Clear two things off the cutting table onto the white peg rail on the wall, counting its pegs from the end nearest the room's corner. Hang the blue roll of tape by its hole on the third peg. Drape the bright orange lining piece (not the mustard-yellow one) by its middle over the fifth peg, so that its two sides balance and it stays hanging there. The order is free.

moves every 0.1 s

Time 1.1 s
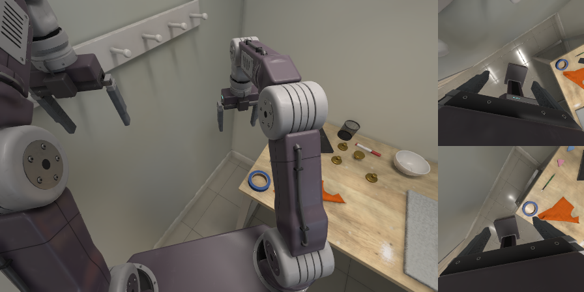C551 R513620377500600500598500522110e527549315 L427575332500600500598500522110e439539279

R500499499500500500460 L500499498
R504505498500500500460 L496499496500498500500
R510515498500501500460 L490499492500496500500
R518527498500502500460 L482499486500493500500
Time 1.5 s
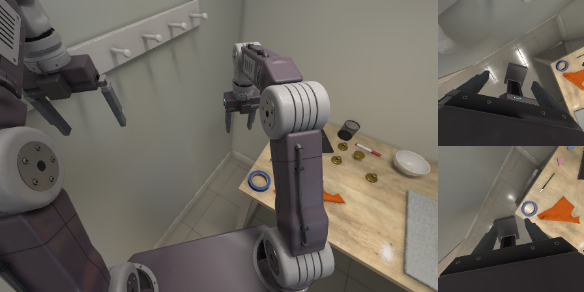C551 R516625377500600500598500521056e527548315 L424575330500600500597500526110e438539278

R526538497500503500480 L475498480500489500500
R530545496501504500500 L472498477500487500500
R531547496501504500500 L472498475500487501500
R531546497500503500500 L473498473500487501500
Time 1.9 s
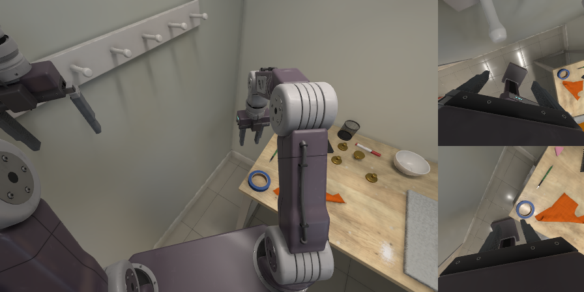C551 R528644376500600499599501516050e532550318 L412574321500600500590499543110e436537272

R531546497500503500500 L474499472500486501500
R531546497501504499500 L476499471500486501500
R531546497501504499500 L477499469500486501500
R531546497501504499500 L479499467499486500500
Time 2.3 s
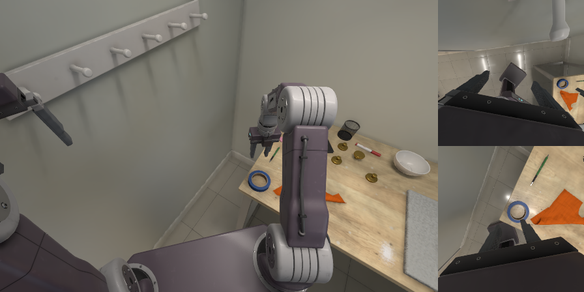C551 R541664376500600499599500510050e538556324 L402574309500600501579499561110e436535264

R531546497501503500500 L481500466499486500500
R530547497501503500500 L485501470499488501500
R529547497501503499500 L489500476499490501500
R526548498501503499500 L493500485499494501500
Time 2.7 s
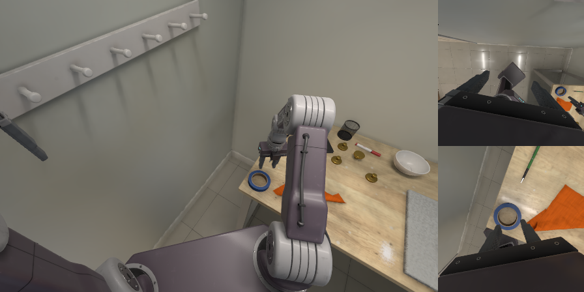C551 R553685375499600500600501506050e546567333 L396575298501600501568499573110e437534259

R521549499500503499500 L497500493
R515544500
R509534500501501499500
R505520499
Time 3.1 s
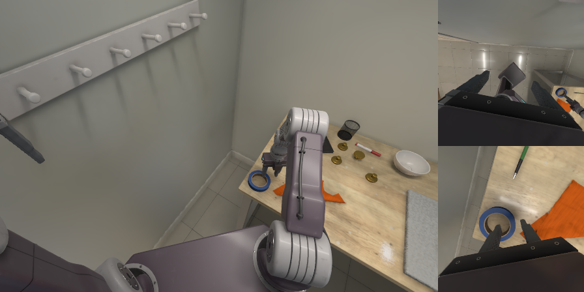C551 R559702374500600499600500503050e551581338 L395575297500600500568500573110e437534258

hold
R500500499
hold
hold
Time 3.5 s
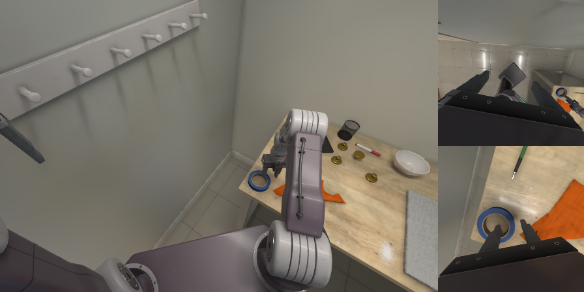C551 R559703374500600500600500503050e551583339 L395575297500600500568500573110e438534259

hold
L500499499
R500498499 L500499498
hold
hold
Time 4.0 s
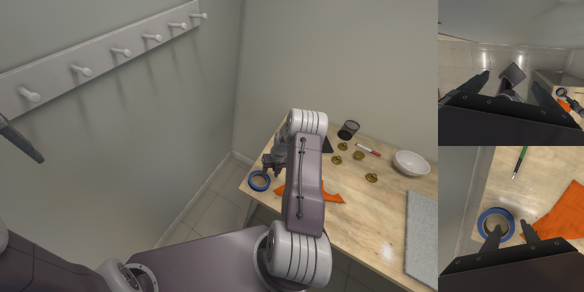C551 R559703374500600500600500503050e551582339 L395575297500600500568500573110e437534259

hold
R500500499
R500505499
R500510499
R500516499500500501500
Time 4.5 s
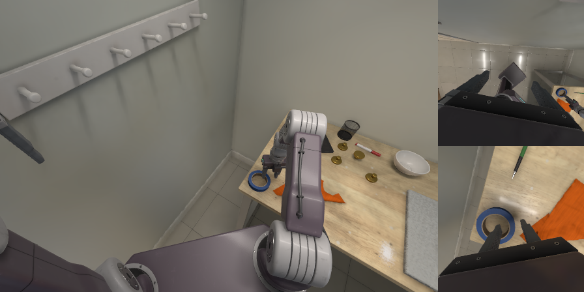C551 R559705374500600500600500503050e551584339 L395575297500600500568500573110e438534259

R500520499
R500520499
R500517499
R499511499
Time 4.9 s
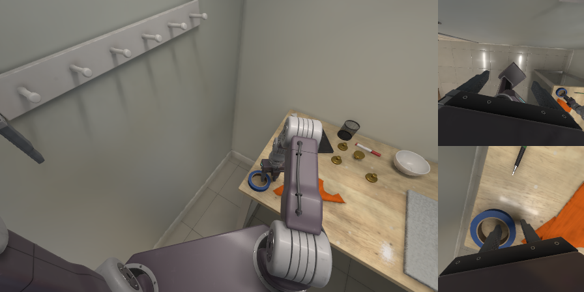C551 R559714374499600500600501503050e552592341 L395575297500600500568500573110e437534258

R499506499500500500460
R500503499500500500460
R500501499500500500460
R500500499501500500468
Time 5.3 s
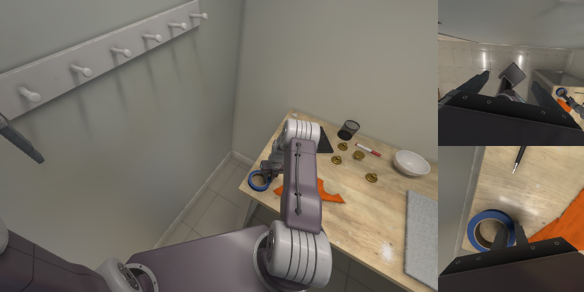C551 R559716374499600500600501503018e552594341 L395575297500600500568500573110e438534259

hold
R500500499500500500500
hold
hold
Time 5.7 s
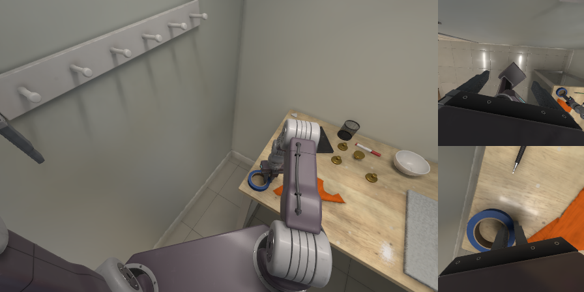C551 R559716374500600500600500503017e552594342 L395575297500600500568500573110e438534259

hold
hold
R500491499
R499480500
R496467501501500501500
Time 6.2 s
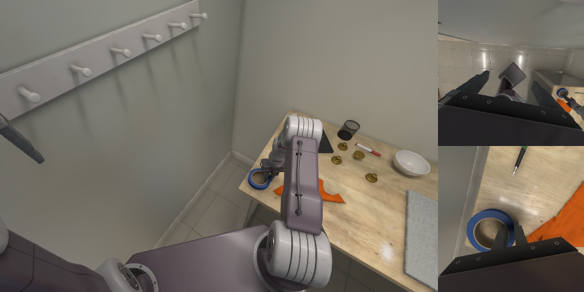C551 R559710374499600500600501503017e552590341 L395575297500600500568500573110e437534258

R492459501502500503500
R488455503503500505500
R485455505503500506500
R480455507504500508500
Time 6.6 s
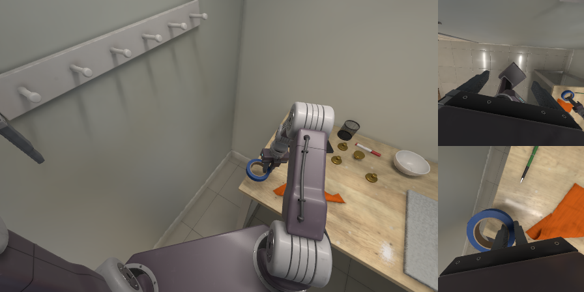C551 R554692377493600505600507503017e550575336 L395575297500600500568500573110e438534259

R475456509506500510500
R471456511507500512500
R468455512508500513500
R467454512508500513500
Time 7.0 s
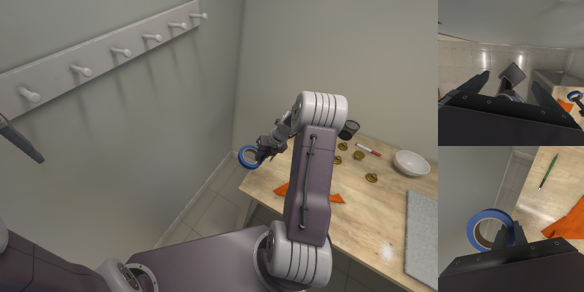C551 R541673381477596515597523504017e548563329 L395575297500600500568500573110e437534258

R467454512508500513500
R467454513508500513500
R466454513509500514500
R466454513509499514500
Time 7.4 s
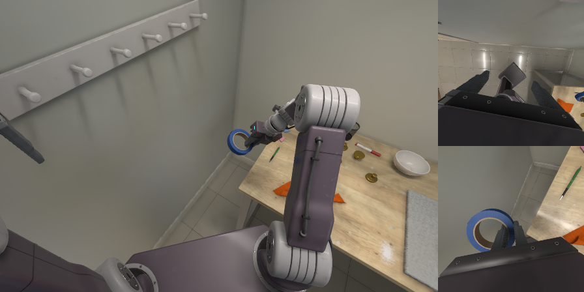C551 R527654387460588527592539508017e545554322 L395575297500600500568500573110e438534259

R467453513509499514500
R467453513509500514500
R467453513509500513500
R467453512509500513500
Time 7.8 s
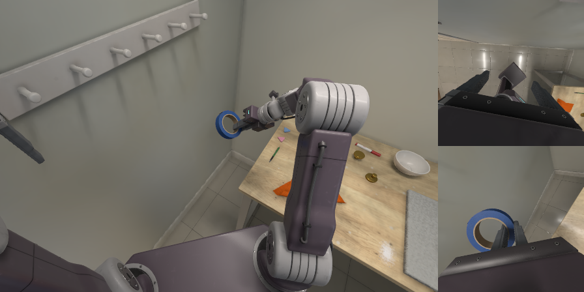C551 R513634393445575537583554514017e543548316 L395575297500600500568500573110e437534259

R467453512508500514500
R468453512508500514500
R468452512509500513500
R469452512509500513500
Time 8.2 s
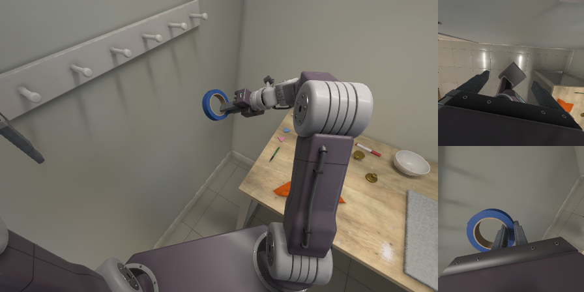C551 R499614398432558545572566521017e540545312 L395575297500600500568500573110e438534259

R469452512509500513500
R469453511509500513500
R469452511509500513500
R469452511509500513500
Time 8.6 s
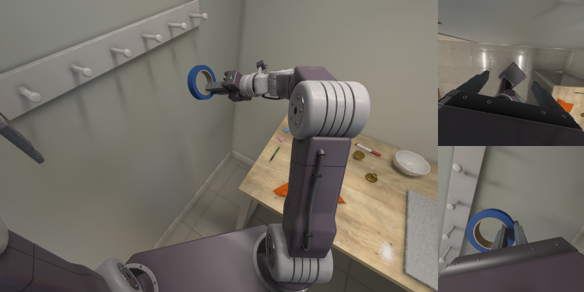C551 R485594403423539551559575530017e537544310 L395575297500600500568500573110e438534259

R469452511509500513500
R470452511509500513500
R472454510509500513500
R477462508507500511500
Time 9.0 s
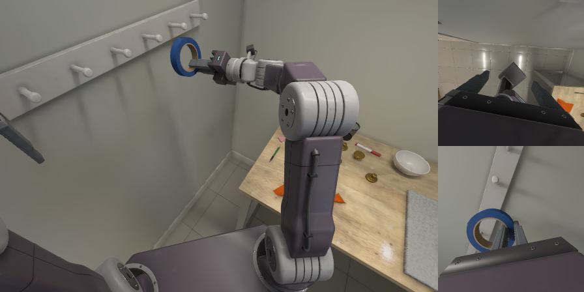C551 R473575408418518554544580540017e534544310 L395575297500600500568500573110e438534259

R484472505505500508500
R492485502
R498494500501500502500
hold
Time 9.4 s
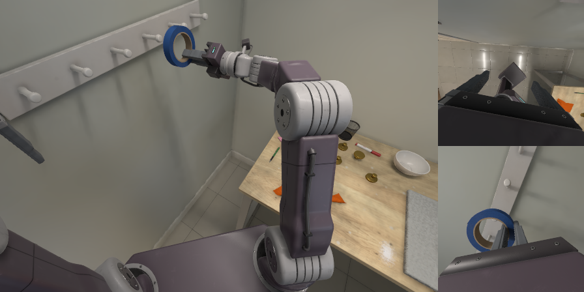C551 R469570410417512555540581542017e532545311 L395575297500600500568500573110e438534259

hold
hold
hold
R501500498
R502500497
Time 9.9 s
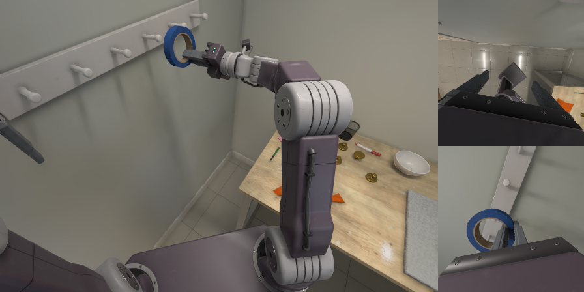C551 R469570409417512555540581542017e532545311 L395575297500600500568500573110e438534259

hold
hold
hold
R493499504
R485500509
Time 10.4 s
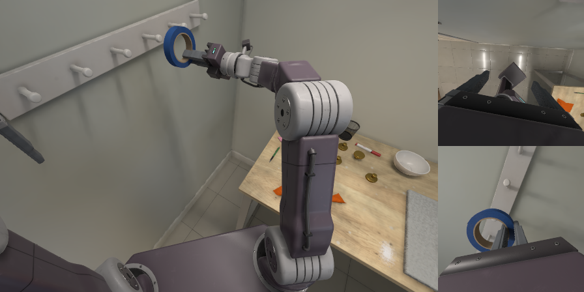C551 R468570410417512555540581542017e532545312 L395575297500600500568500573110e438534259

R477501514 L500499499
R471501518
R470501519
R472502518
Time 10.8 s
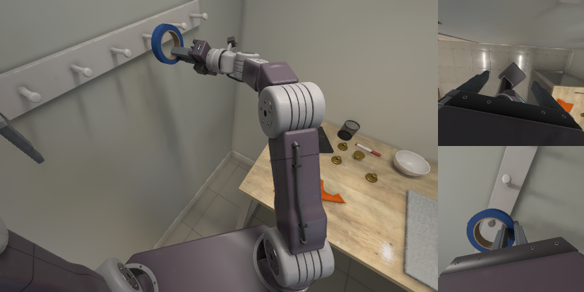C551 R457571417417513555540581542017e527551319 L395575297500600500568500573110e438534259

R475502516
R477502514
R480503512
R484504510
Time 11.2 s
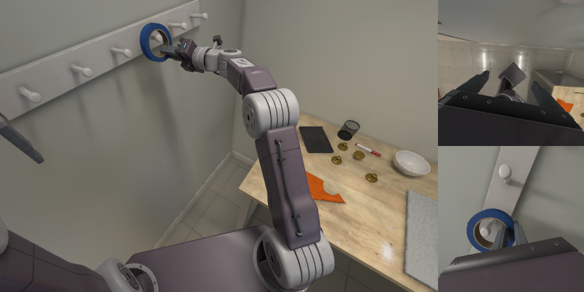C551 R447573424417513555540581542017e521560326 L395575297500600500568500573110e438534258

R489507507
R494509504
R498508501
R500506500
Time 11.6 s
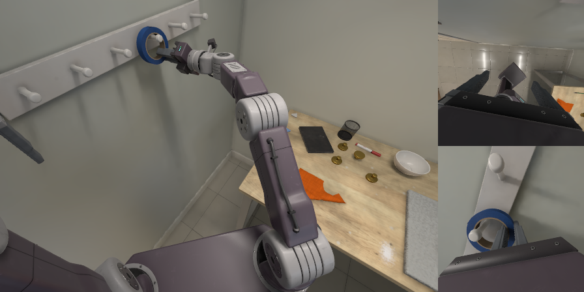C551 R443577427417512555540581542017e519564328 L395575297500600500568500573110e438534258

R501503499
hold
R501499498
hold
R501499498500500500517
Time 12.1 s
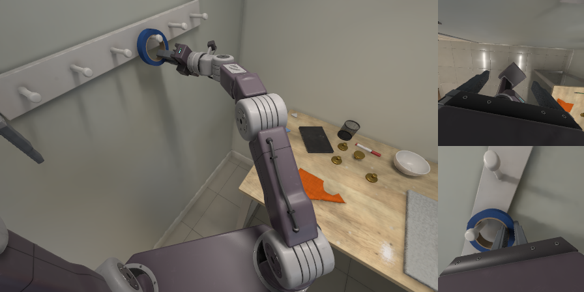C551 R443578427417512555540581542017e519564329 L395575297500600500568500573110e438534258

hold
hold
R502499498
hold
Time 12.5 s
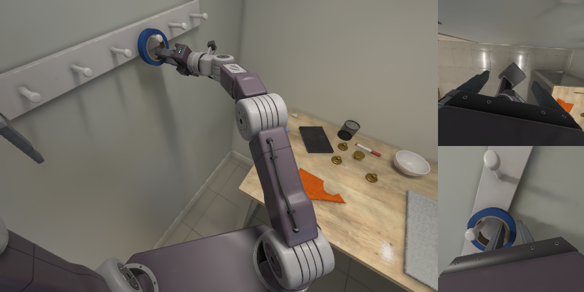C551 R443578427417512555540581542034e519564328 L395575297500600500568500573110e438534258

hold
R502499499
R506498496
R513498491
R521497485
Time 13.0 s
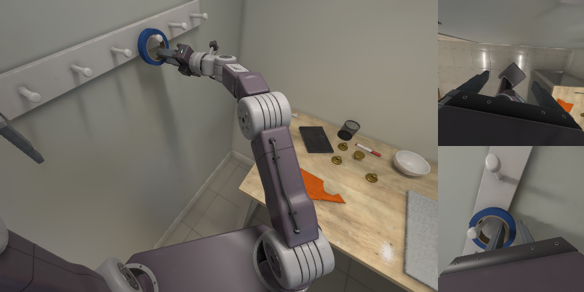C551 R446577425417512555540581542034e520561327 L395575297500600500568500573110e438534258

R528497481
R532501479501499498500
R534507480501499497540
R534516483500500494540
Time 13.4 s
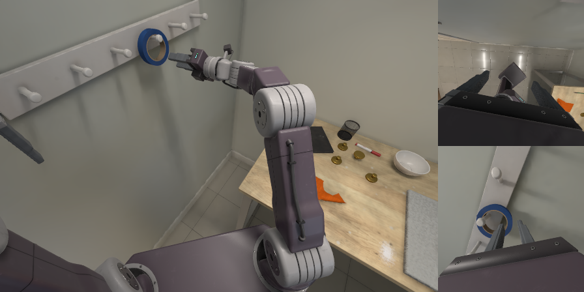C551 R458578418417513555541580543040e527552320 L395574297500600500568500573110e438534259

R533525487500500490540
R530535492501499486500
R529542496502498483500
R529546498502498482500
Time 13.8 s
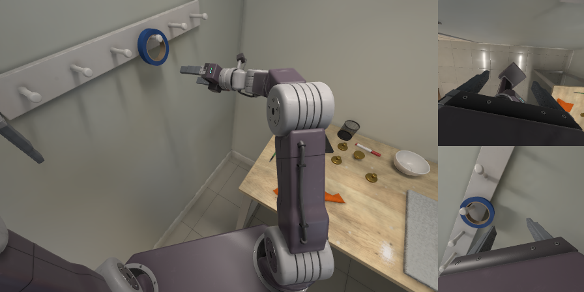C551 R471592414421527555555570545080e531550318 L395575297500600500568500573110e438534259

R529547497501497481500
R529547496501497481500
R531545494501496481500
R532545492501495481500
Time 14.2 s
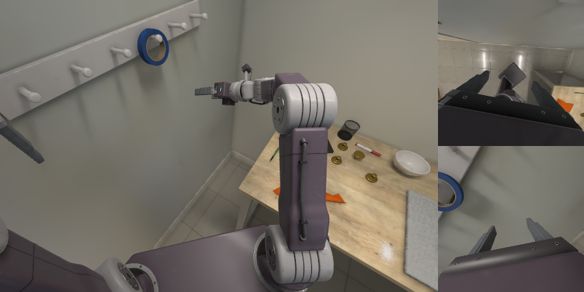C551 R483612413428546552569552550080e535552320 L395575297500600500568500573110e438534259

R534544491500495481500
R534542490500495482500
R535541488500494482500
R536540486500493482500
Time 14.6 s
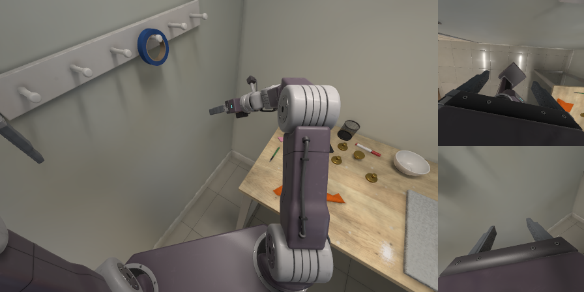C551 R498631409439563547576532556080e538554323 L395575297500600500568500573110e438534259

R537538485499492482500
R537537483499491483500
R537536482499491483500
R537534480499490483500
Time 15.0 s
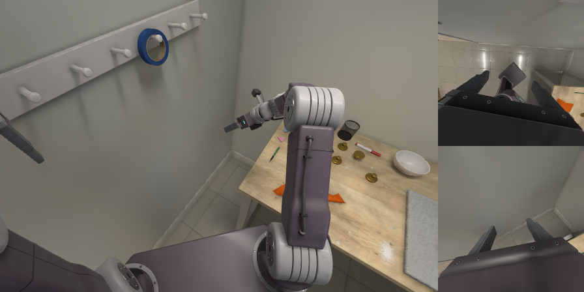C551 R514647403451578539574513566080e542556325 L395574297500600500568500573110e437534259

R537533479498490484500
R537531478498489485500
R537529478498488485500
R536528477497488485500
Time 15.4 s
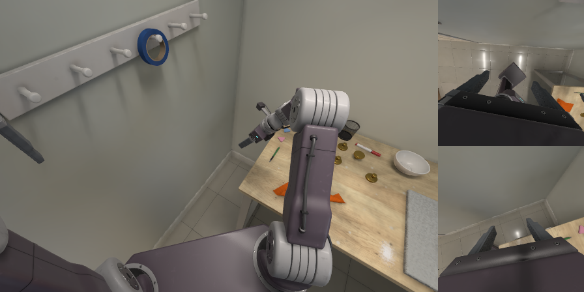C551 R529661394463588530563499578080e546559326 L395574297500600500568500573110e437534259

R536527476497487486500
R535525476497486487500
R535524475496486487500
R534522474496486487500
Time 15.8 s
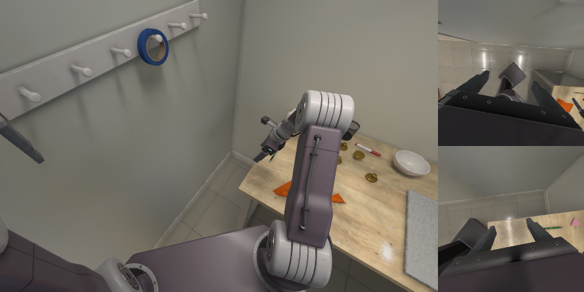C551 R545672384476595520545493589080e550562328 L395574297500600500568500573110e437534259

R533521474496486488500
R532519474496485490500
R531518473496484490500
R530517473496484490500
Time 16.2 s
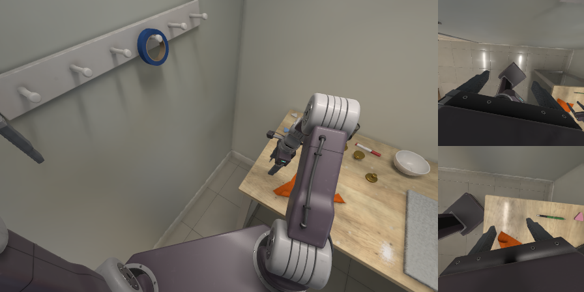C551 R559681373487599511522492597080e555564328 L395574297500600500568500573110e437534259

R528517475496484491500
R526517476496484493500
R523520478496485494500
R518526482496488494500
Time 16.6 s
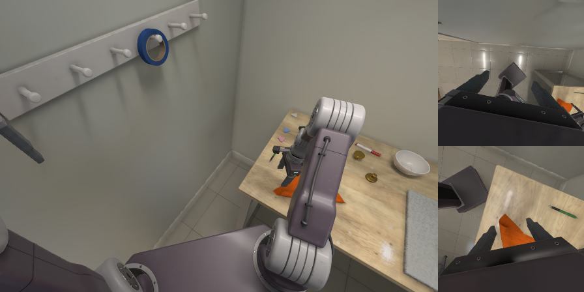C551 R570689364495600503498496600080e559568329 L395574297500600500568500573110e437534259

R513531486497491495500
R508529491499495497500
R504523495500498499500
R501513498500499499500
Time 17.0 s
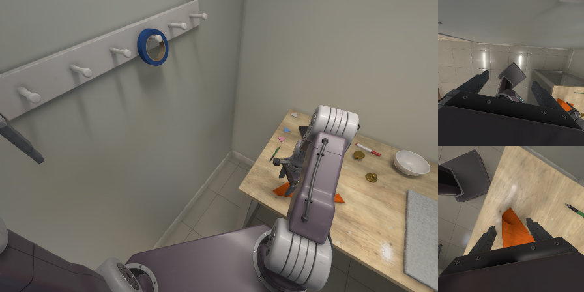C551 R574701360499600500489499599080e562576332 L395574297500600500568500573110e437534259

hold
hold
hold
R500499499
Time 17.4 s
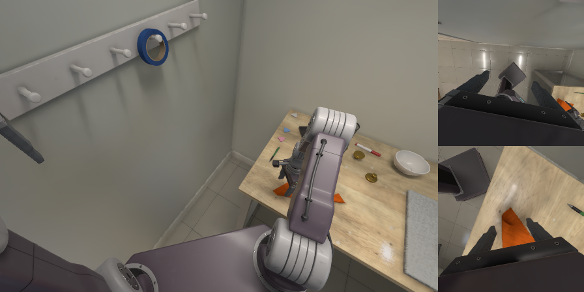C551 R574702360500600500489500599080e562577333 L395574297500600500568500573110e437534259

hold
R500499500
hold
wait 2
R499502499
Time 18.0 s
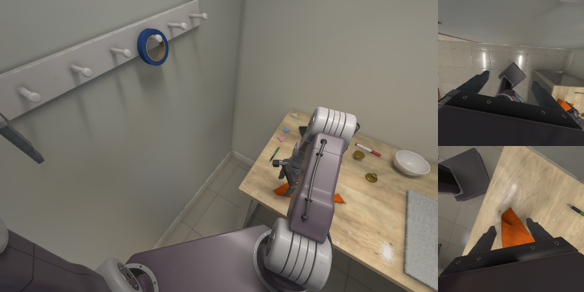C551 R574702360500600500489500599080e562577333 L395574297500600500568500573110e437534259

R499508499
R500515500
R500520500
R499522499
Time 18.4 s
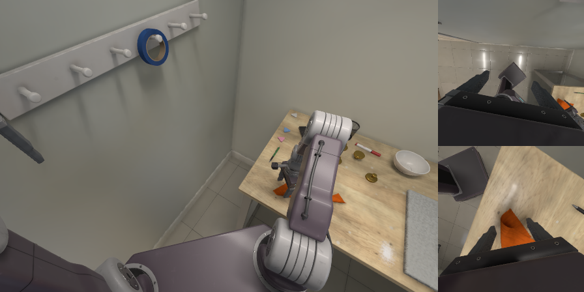C551 R574708360500600500489500599080e563582335 L395574297500600500568500573110e437534259

R499520499500500500500
R499515499
R500510499
R500506499
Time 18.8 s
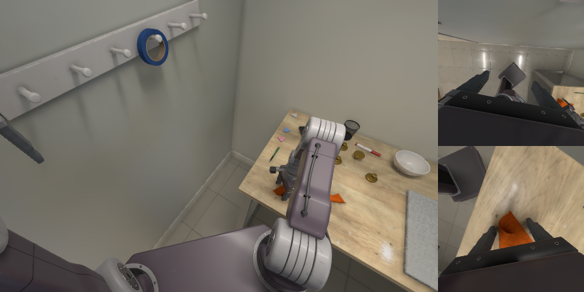C551 R574716360500600500489500599080e564589337 L395574297500600500568500573110e437534259

R500503499
R500502499
hold
R500501499
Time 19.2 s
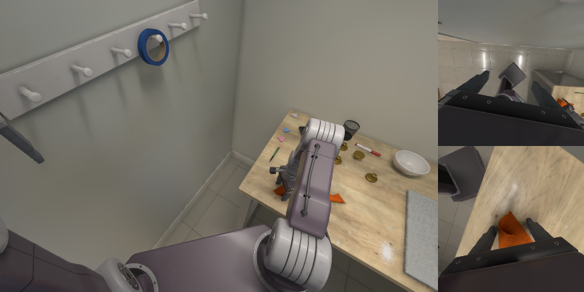C551 R574716360500600500489500599079e564590337 L395575297500600500568500573110e438534259

hold
R500502499500500500460
R500502499500500500460
R500502499500500500460
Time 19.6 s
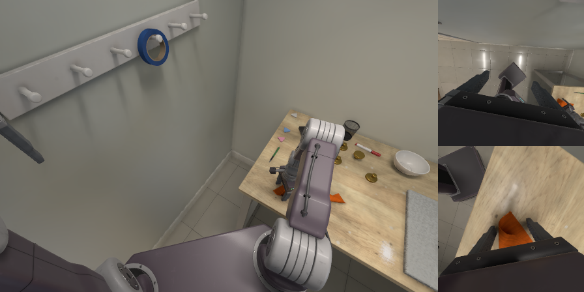C551 R574716360500600500489500599078e564590337 L395575297500600500568500573110e438534259

R500501499500500500460
R500501499500500500490 L501500500500499500500
R500501500500500500490
R500502500500500500490
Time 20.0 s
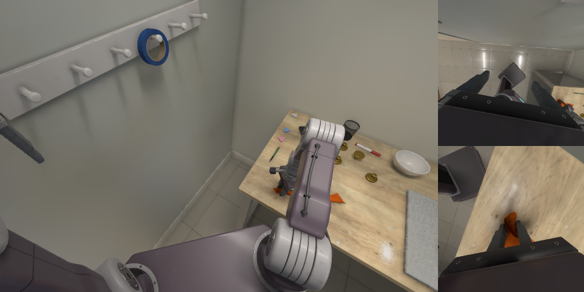C551 R574716360500600500489500599028e564590337 L395575297500600500567500574110e438534259

R500501500500500500490 L500499499
R500501499500500500490
R500501499500500500491
R500501499500500500492
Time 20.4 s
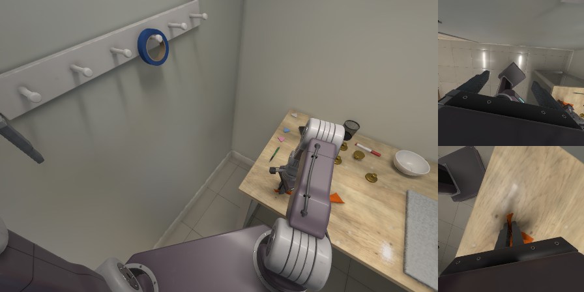C551 R574716360500600500489500599008e564590337 L395574297500600500567500574110e437534259

hold
R500501500500500500495
R500495500
R500487500
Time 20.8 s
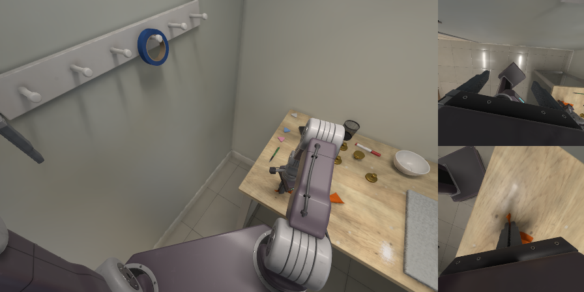C551 R574716360500600500489500599003e564589337 L395574297500600500567500574110e437534259

R500475500
R500464499
R499457499
R499455500500501500500
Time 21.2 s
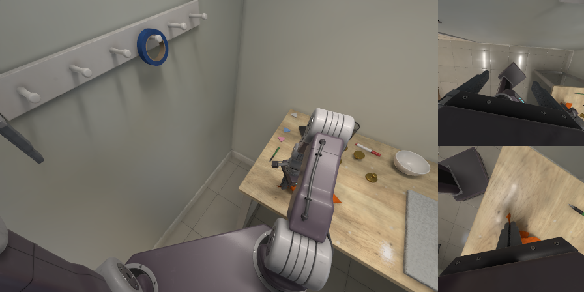C551 R574702360500600500488500599003e562577333 L395574297500600500567500574110e437534259

R499455505501502500500
R499457510503503500500
R497458515504505499500
R495459521506506498500
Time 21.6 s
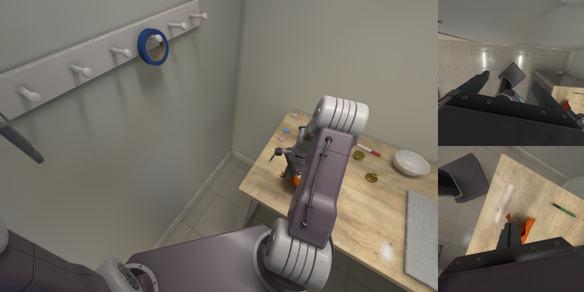C551 R573684364501600504493496600003e558564327 L395574297500600500567500574110e437534259

R493459526508508499500
R491459530511509499500
R490459534512511499500
R488459536513511500500
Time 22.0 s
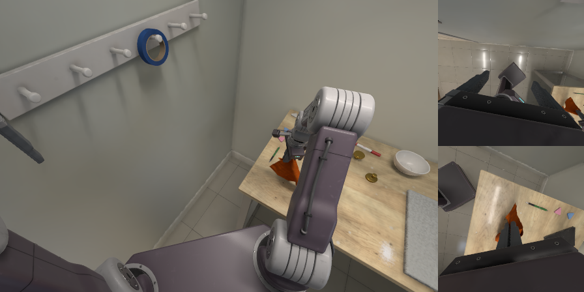C551 R570666377505598518506482598003e552555321 L395574297500600500567500574110e437534259

R485458535514511501500
R483457533514511502500
R482456530514511503500
R481455528514510504500
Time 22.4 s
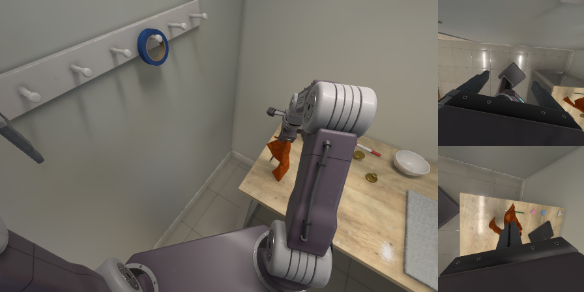C551 R563648391507593536523463590003e546549315 L395574297500600500567500574110e437534259

R479455526514510505500
R478454524514509506500
R477453521514509507500
R476452519514508508500
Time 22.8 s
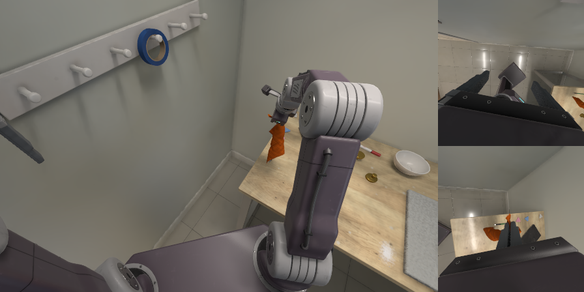C551 R553629402507584553538449577003e541543309 L395575297500600500567500574110e437534259

R476451516513508509500
R475451514513507510500
R474451511513507510500
R474450509513506511500
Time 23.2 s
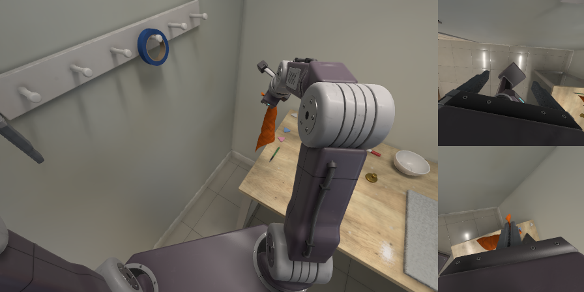C551 R543608408503573568554442561003e538539301 L395575297500600500567500574110e438534259

R473450506512506512500
R473450503512505513500
R474449501512504513500
R474449499511504514500
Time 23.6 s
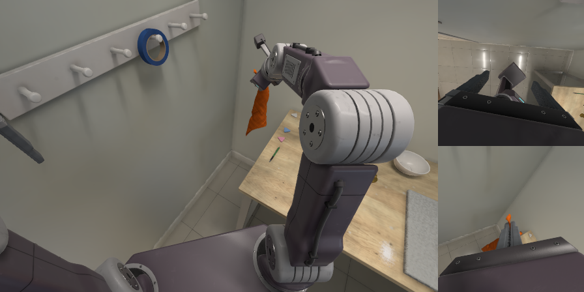C551 R531586410496560580569443546003e536536293 L395575297500600500567500574110e438534259

R474449496511504514500
R474449494511503515500
R474450491510502515500
R475450489510501516500
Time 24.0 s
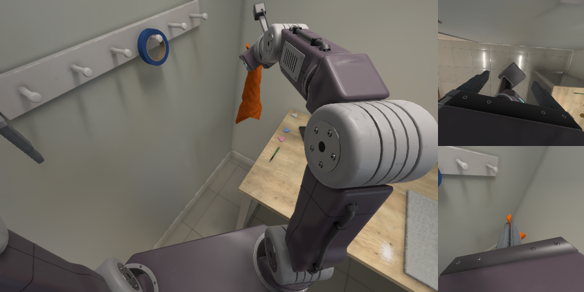C551 R520565408489546588582454534003e535535285 L395575297500600500567500574110e438534259

R476450487510501516500
R477450485509500517500
R480456485508500515500
R485466488506500512500
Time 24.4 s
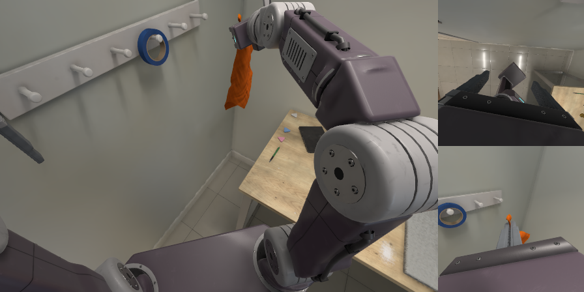C551 R511545402481531593591470528003e535534277 L395575297500600500567500574110e438534259

R490479492504500507500
R496491497502499503500
R499498500
hold
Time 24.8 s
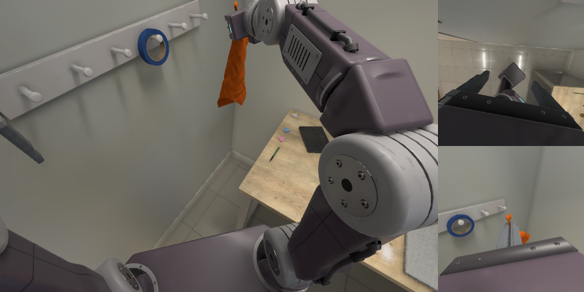C551 R508539400479526594593475528003e536534275 L395575297500600500567500574110e438534259

hold
hold
hold
hold
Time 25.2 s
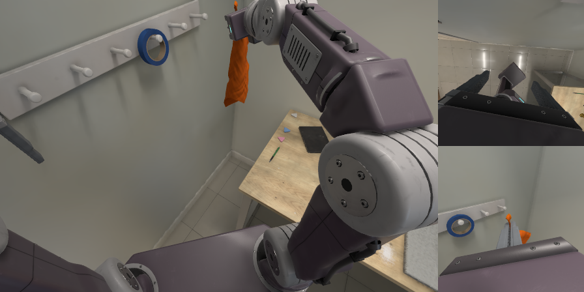C551 R508539400479526594593475528003e536534275 L395575297500600500567500574110e438534259

hold
hold
hold
hold
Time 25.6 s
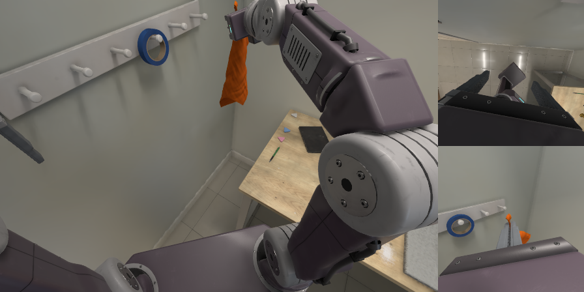C551 R508539400479526594593475528003e536534275 L395575297500600500567500574110e438534259

hold
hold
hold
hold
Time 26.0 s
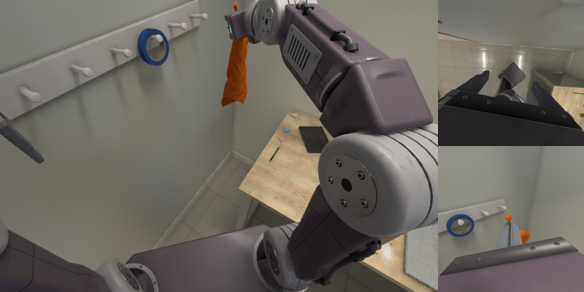C551 R508539400479526594593475528003e536534275 L395575297500600500567500574110e438534259

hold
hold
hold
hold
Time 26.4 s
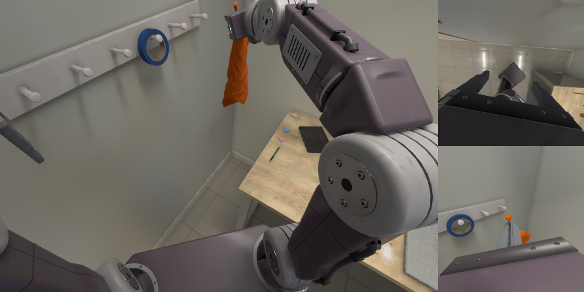C551 R508539400479526594593475528003e536534275 L395575297500600500567500574110e438534259

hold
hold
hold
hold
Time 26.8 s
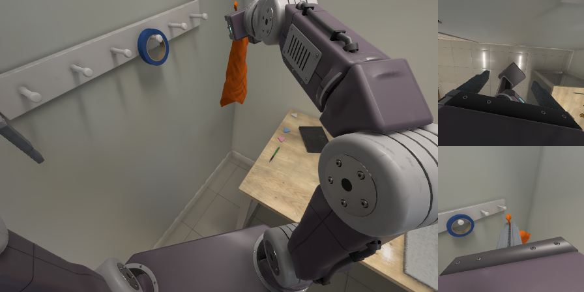C551 R508539400479526594593475528003e536534275 L395575297500600500567500574110e438534259

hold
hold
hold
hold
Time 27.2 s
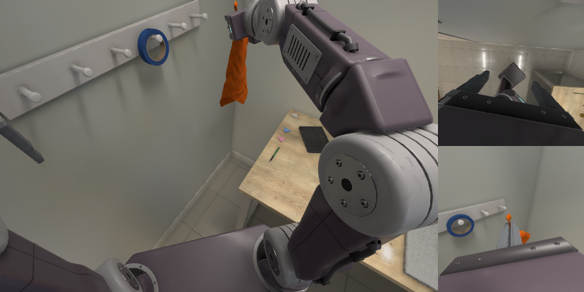C551 R508539400479526594593475528003e536534275 L395575297500600500567500574110e438534259

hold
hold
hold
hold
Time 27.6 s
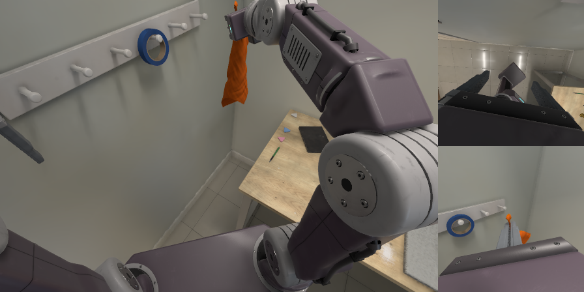C551 R508539400479526594593475528003e536534275 L395575297500600500567500574110e438534259

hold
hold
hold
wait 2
R489499497500498500500
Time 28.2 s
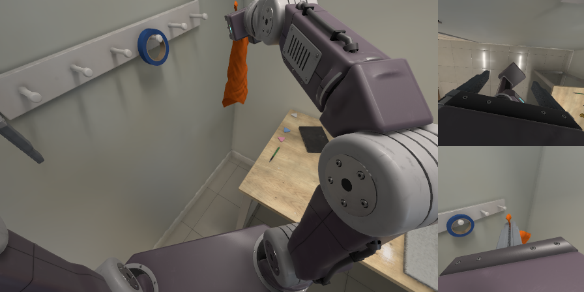C551 R508539400479526594593475528003e536534275 L395575297500600500567500574110e438534259

R475499494500495501500
R460500491500491500500
R449500487500488500500
R444499484500487500500
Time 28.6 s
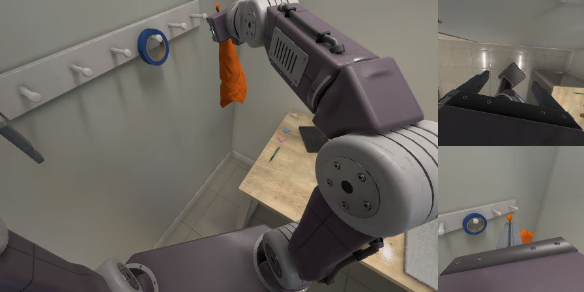C551 R493539397469526591589475538003e535534276 L395574297500600500567500574110e438534259

R443499481500486501500
R444500478500486501500
R446500475501486501500
R447499472501486500500
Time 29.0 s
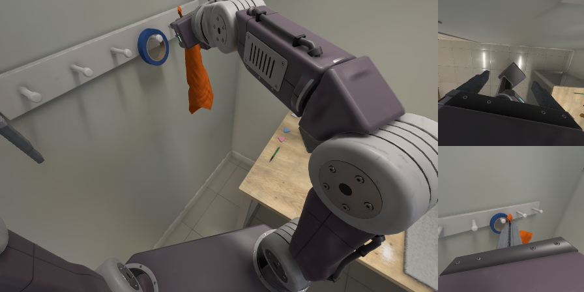C551 R470539388452525584581475553003e534534277 L395575297500600500567500574110e438534259

R448499471500487500500
R449500471500487500500
R450500474500488501500
R452499480500489501500
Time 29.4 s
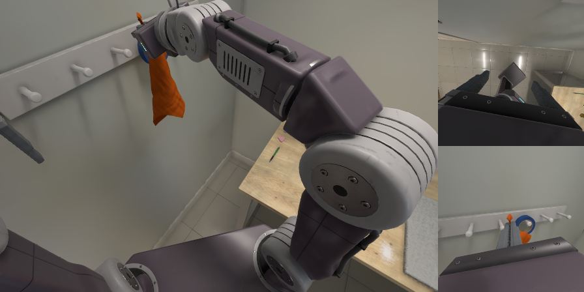C551 R448539377438525575570475566003e531534279 L395575297500600500567500574110e438534259

R454500487500490501500
R457500496501492501500
R460500503502494502500
R464499509502496502500
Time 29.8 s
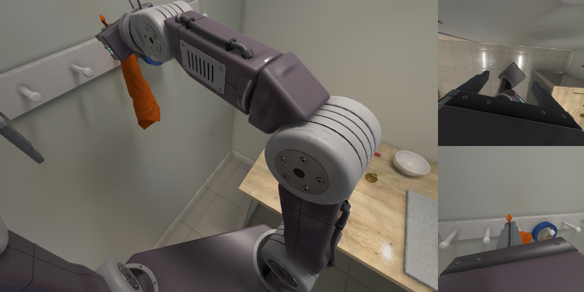C551 R430539375430524568563475573003e523536286 L395575297500600500567500574110e438534259

R468499513502497502500
R472499515502498502500
R475499516502498502500
R476499517502499502500
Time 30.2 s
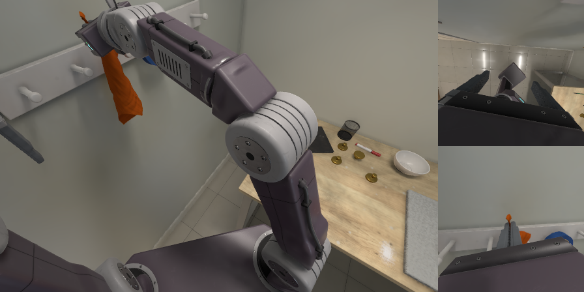C551 R417539381428521566561474575003e512542295 L395575297500600500567500574110e438534259

R476500517502499502500
R480499513501499502500
R487499509501499502500
R495499504
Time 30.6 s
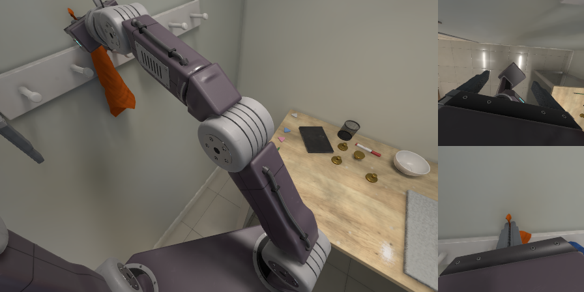C551 R408539387427518565561475575003e503549302 L396575297500600500567500574110e438534259

hold
hold
hold
R501499499
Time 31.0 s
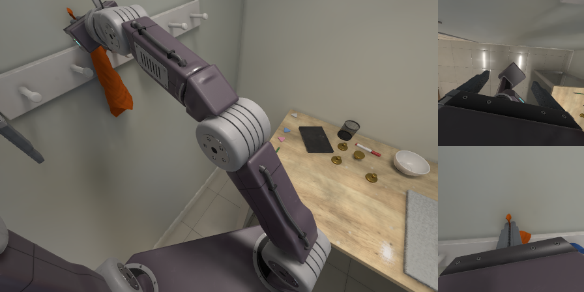C551 R408539387426517565561475575003e502550303 L396575297500600500567500574110e438534259

hold
hold
hold
hold
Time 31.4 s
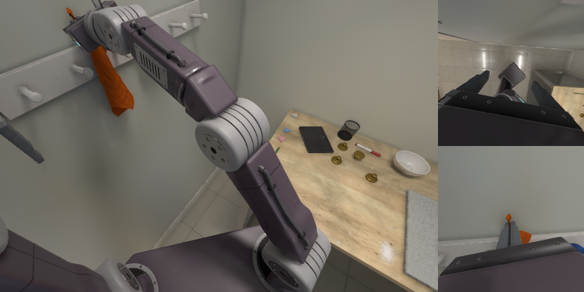C551 R407539387426518565561475575003e502550303 L396575297500600500567500574110e438534259

hold
hold
hold
hold
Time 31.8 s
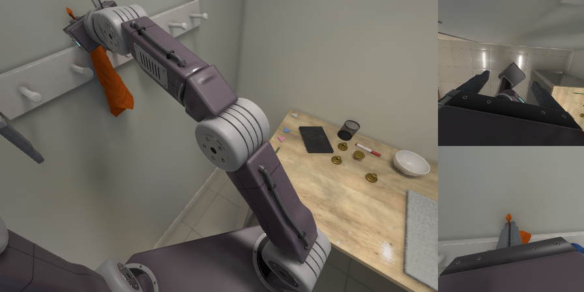C551 R407539387426518565561475575003e502550303 L395575297500600500567500574110e438534259

hold
R499498494503498498500
R497498488506496495500
R494499482510495492500
R491499477513493490500
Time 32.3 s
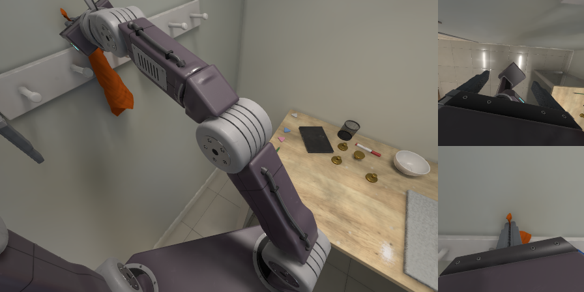C551 R405539383425517564555464575003e503549301 L395575297500600500567500574110e438534259

R489500475514492489500
R489501475513492489500
R490504477513493489500
R490507479514493488500
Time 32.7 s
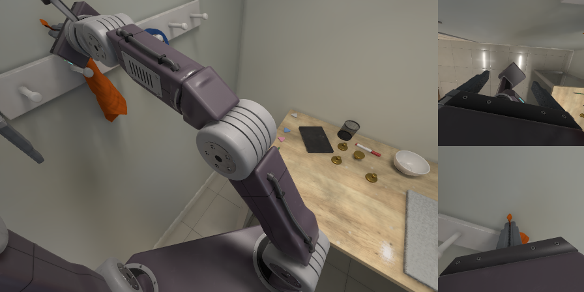C551 R400540373421517559540442571003e503547297 L395575297500600500567500574110e438534259

R491510481514492488500
R491513482514493488500
R492515483513493488500
R493517484513493488500
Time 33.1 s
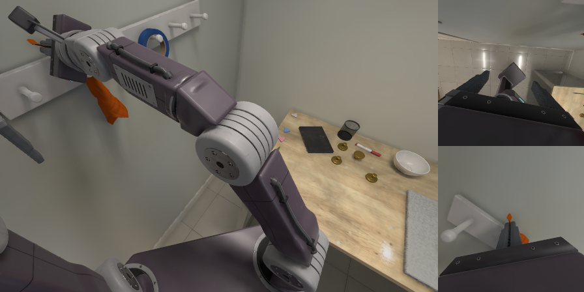C551 R396546366418520554520423560003e503546295 L395575297500600500567500574110e438534259

R496519487513493487500
R497521489513493487500
R498522491512494487500
R499523492512494487500
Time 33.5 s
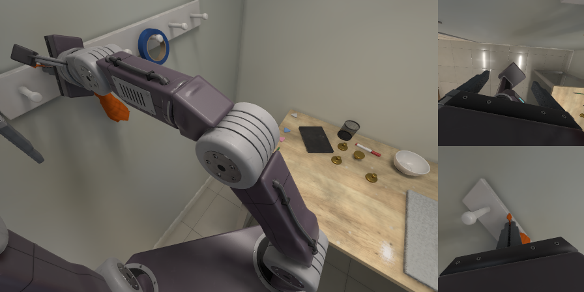C551 R393555361418526550500411545003e503545293 L396575297500600500567500574110e438534259

R500525493512494486500
R501527494512493485500
R502528495511493485500
R503529497511494486500
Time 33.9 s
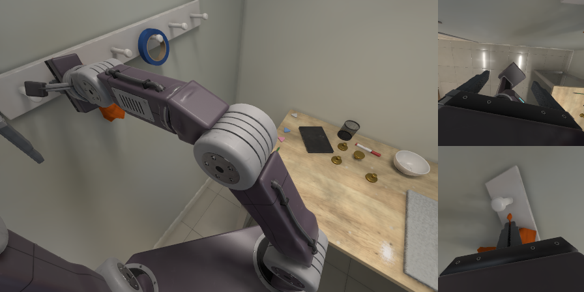C551 R393566359419534548476407527003e503545293 L395575297500600500567500574110e438534259

R504530500511494486500
R504531502511494486500
R504531505510494486500
R504530507510494487500
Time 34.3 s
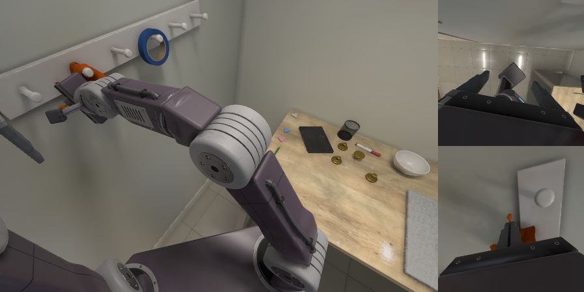C551 R394580360423543547456411509003e501547295 L396575297500600500567500574110e438534259

R504524507508495489500
R504517505506496492500
R504508502503498496500
R503502500
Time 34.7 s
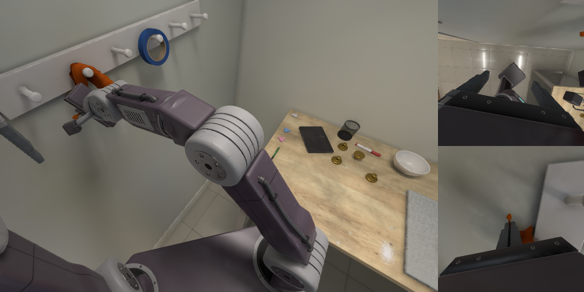C551 R395588362426548547445416498003e499549296 L396575297500600500567500574110e438534259

hold
hold
hold
hold
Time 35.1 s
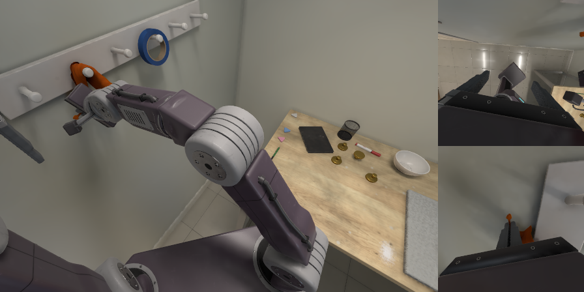C551 R395588362426548547445416499003e499549296 L396575297500600500567500574110e438534259

hold
R502500500
hold
hold
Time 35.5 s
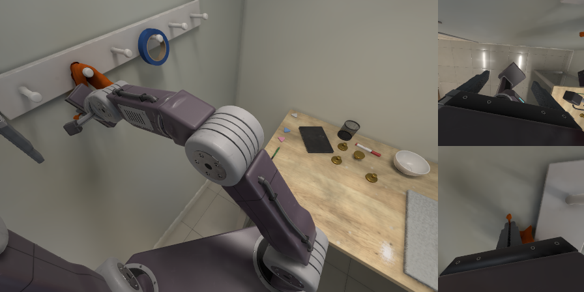C551 R395588362426548547445416499003e499549296 L396575297500600500567500574110e438534259

R502499499
hold
hold
hold
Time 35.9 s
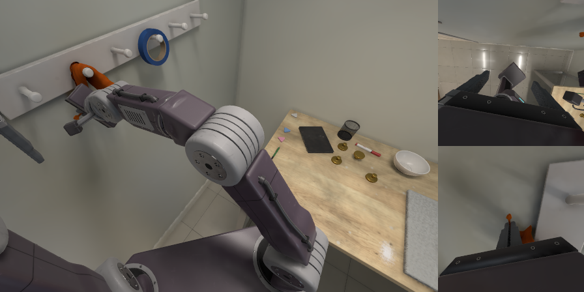C551 R395588362426548547445416499003e499549296 L396575297500600500567500574110e438534259

hold
hold
hold
hold
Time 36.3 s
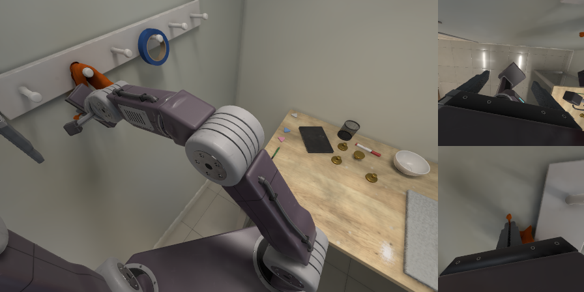C551 R395588362426548547445416499003e499549296 L396575297500600500567500574110e438534259

hold
hold
hold
hold
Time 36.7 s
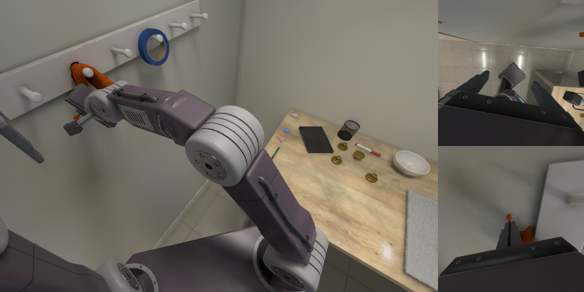C551 R395588362426548547445416499003e499549296 L396575297500600500567500574110e438534259

hold
R502498499501500500532
hold
hold
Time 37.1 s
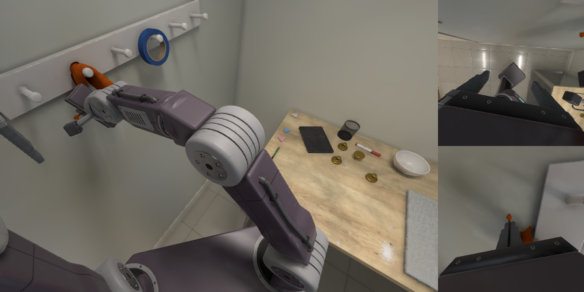C551 R395588362426548547445416498015e500548296 L396575297500600500567500574110e438534259

hold
hold
R503499499
R505499496
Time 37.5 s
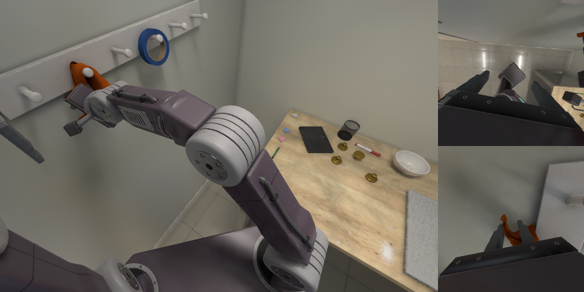C551 R395588362426548547445416498035e500548296 L396575297500600500567500574110e438534259

R509499493499499499500
R513500488
R516500485499499498500
R519499483499499498500
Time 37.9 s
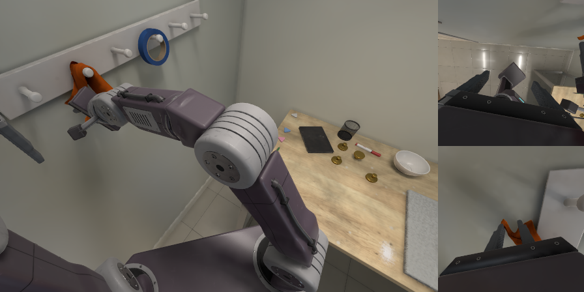C551 R400588357426549546444417498035e504545293 L396575297500600500567500574110e438534259

R522499483498500498500
R525500482498500497500
R527500481498499497540
R530499479498499497540
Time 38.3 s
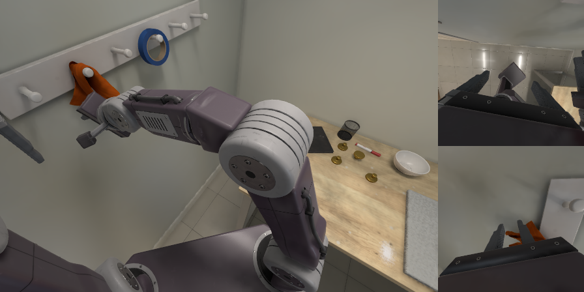C551 R409588350427553544441419500035e513539287 L396575297500600500567500574110e438534259

R531499479498500497540
R527500482499500498540
R520500486499499498535
R511500492
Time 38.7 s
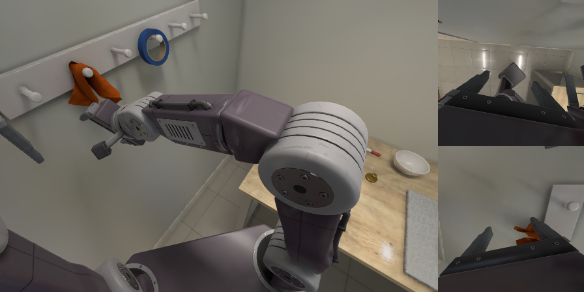C551 R420588343428555543439421500110e522536282 L395574297500600500567500574110e438534259

hold
hold
hold
hold
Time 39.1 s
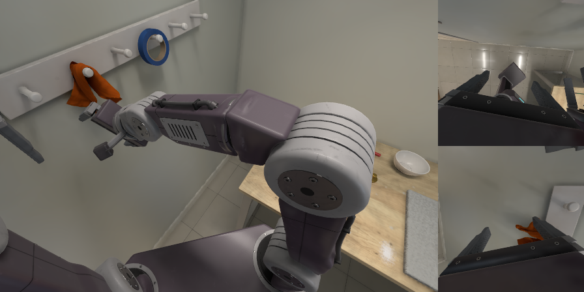C551 R421588342429556542438421500110e523535281 L395575297500600500567500574110e438534259

hold
hold
hold
hold
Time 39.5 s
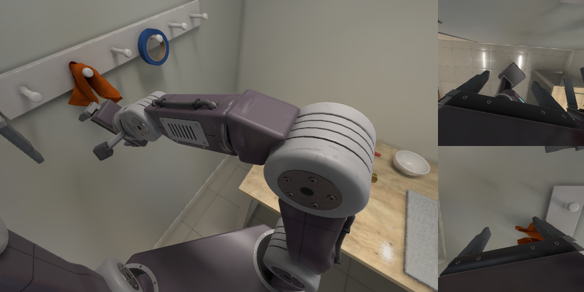C551 R421588342429556542438421501110e522535281 L395575297500600500567500574110e438534259

hold
hold
hold
hold
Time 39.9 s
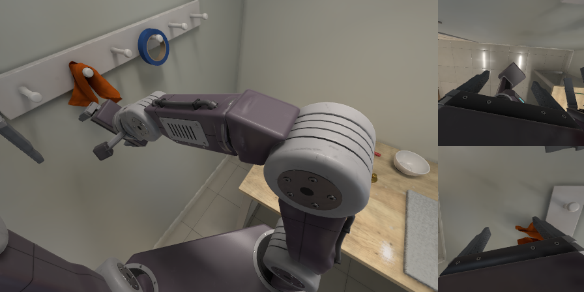C551 R421588342429556542438421501110e523535281 L395575297500600500567500574110e438534259

hold
hold
hold
hold
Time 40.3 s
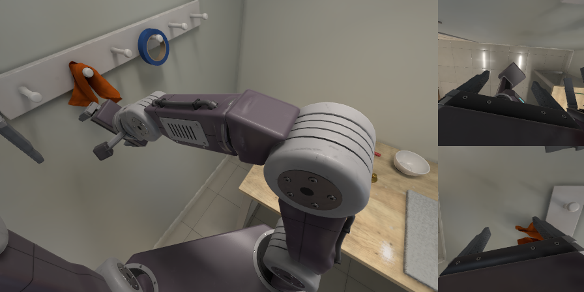C551 R421588342429556542438421501110e523535281 L395575297500600500567500574110e438534259

done
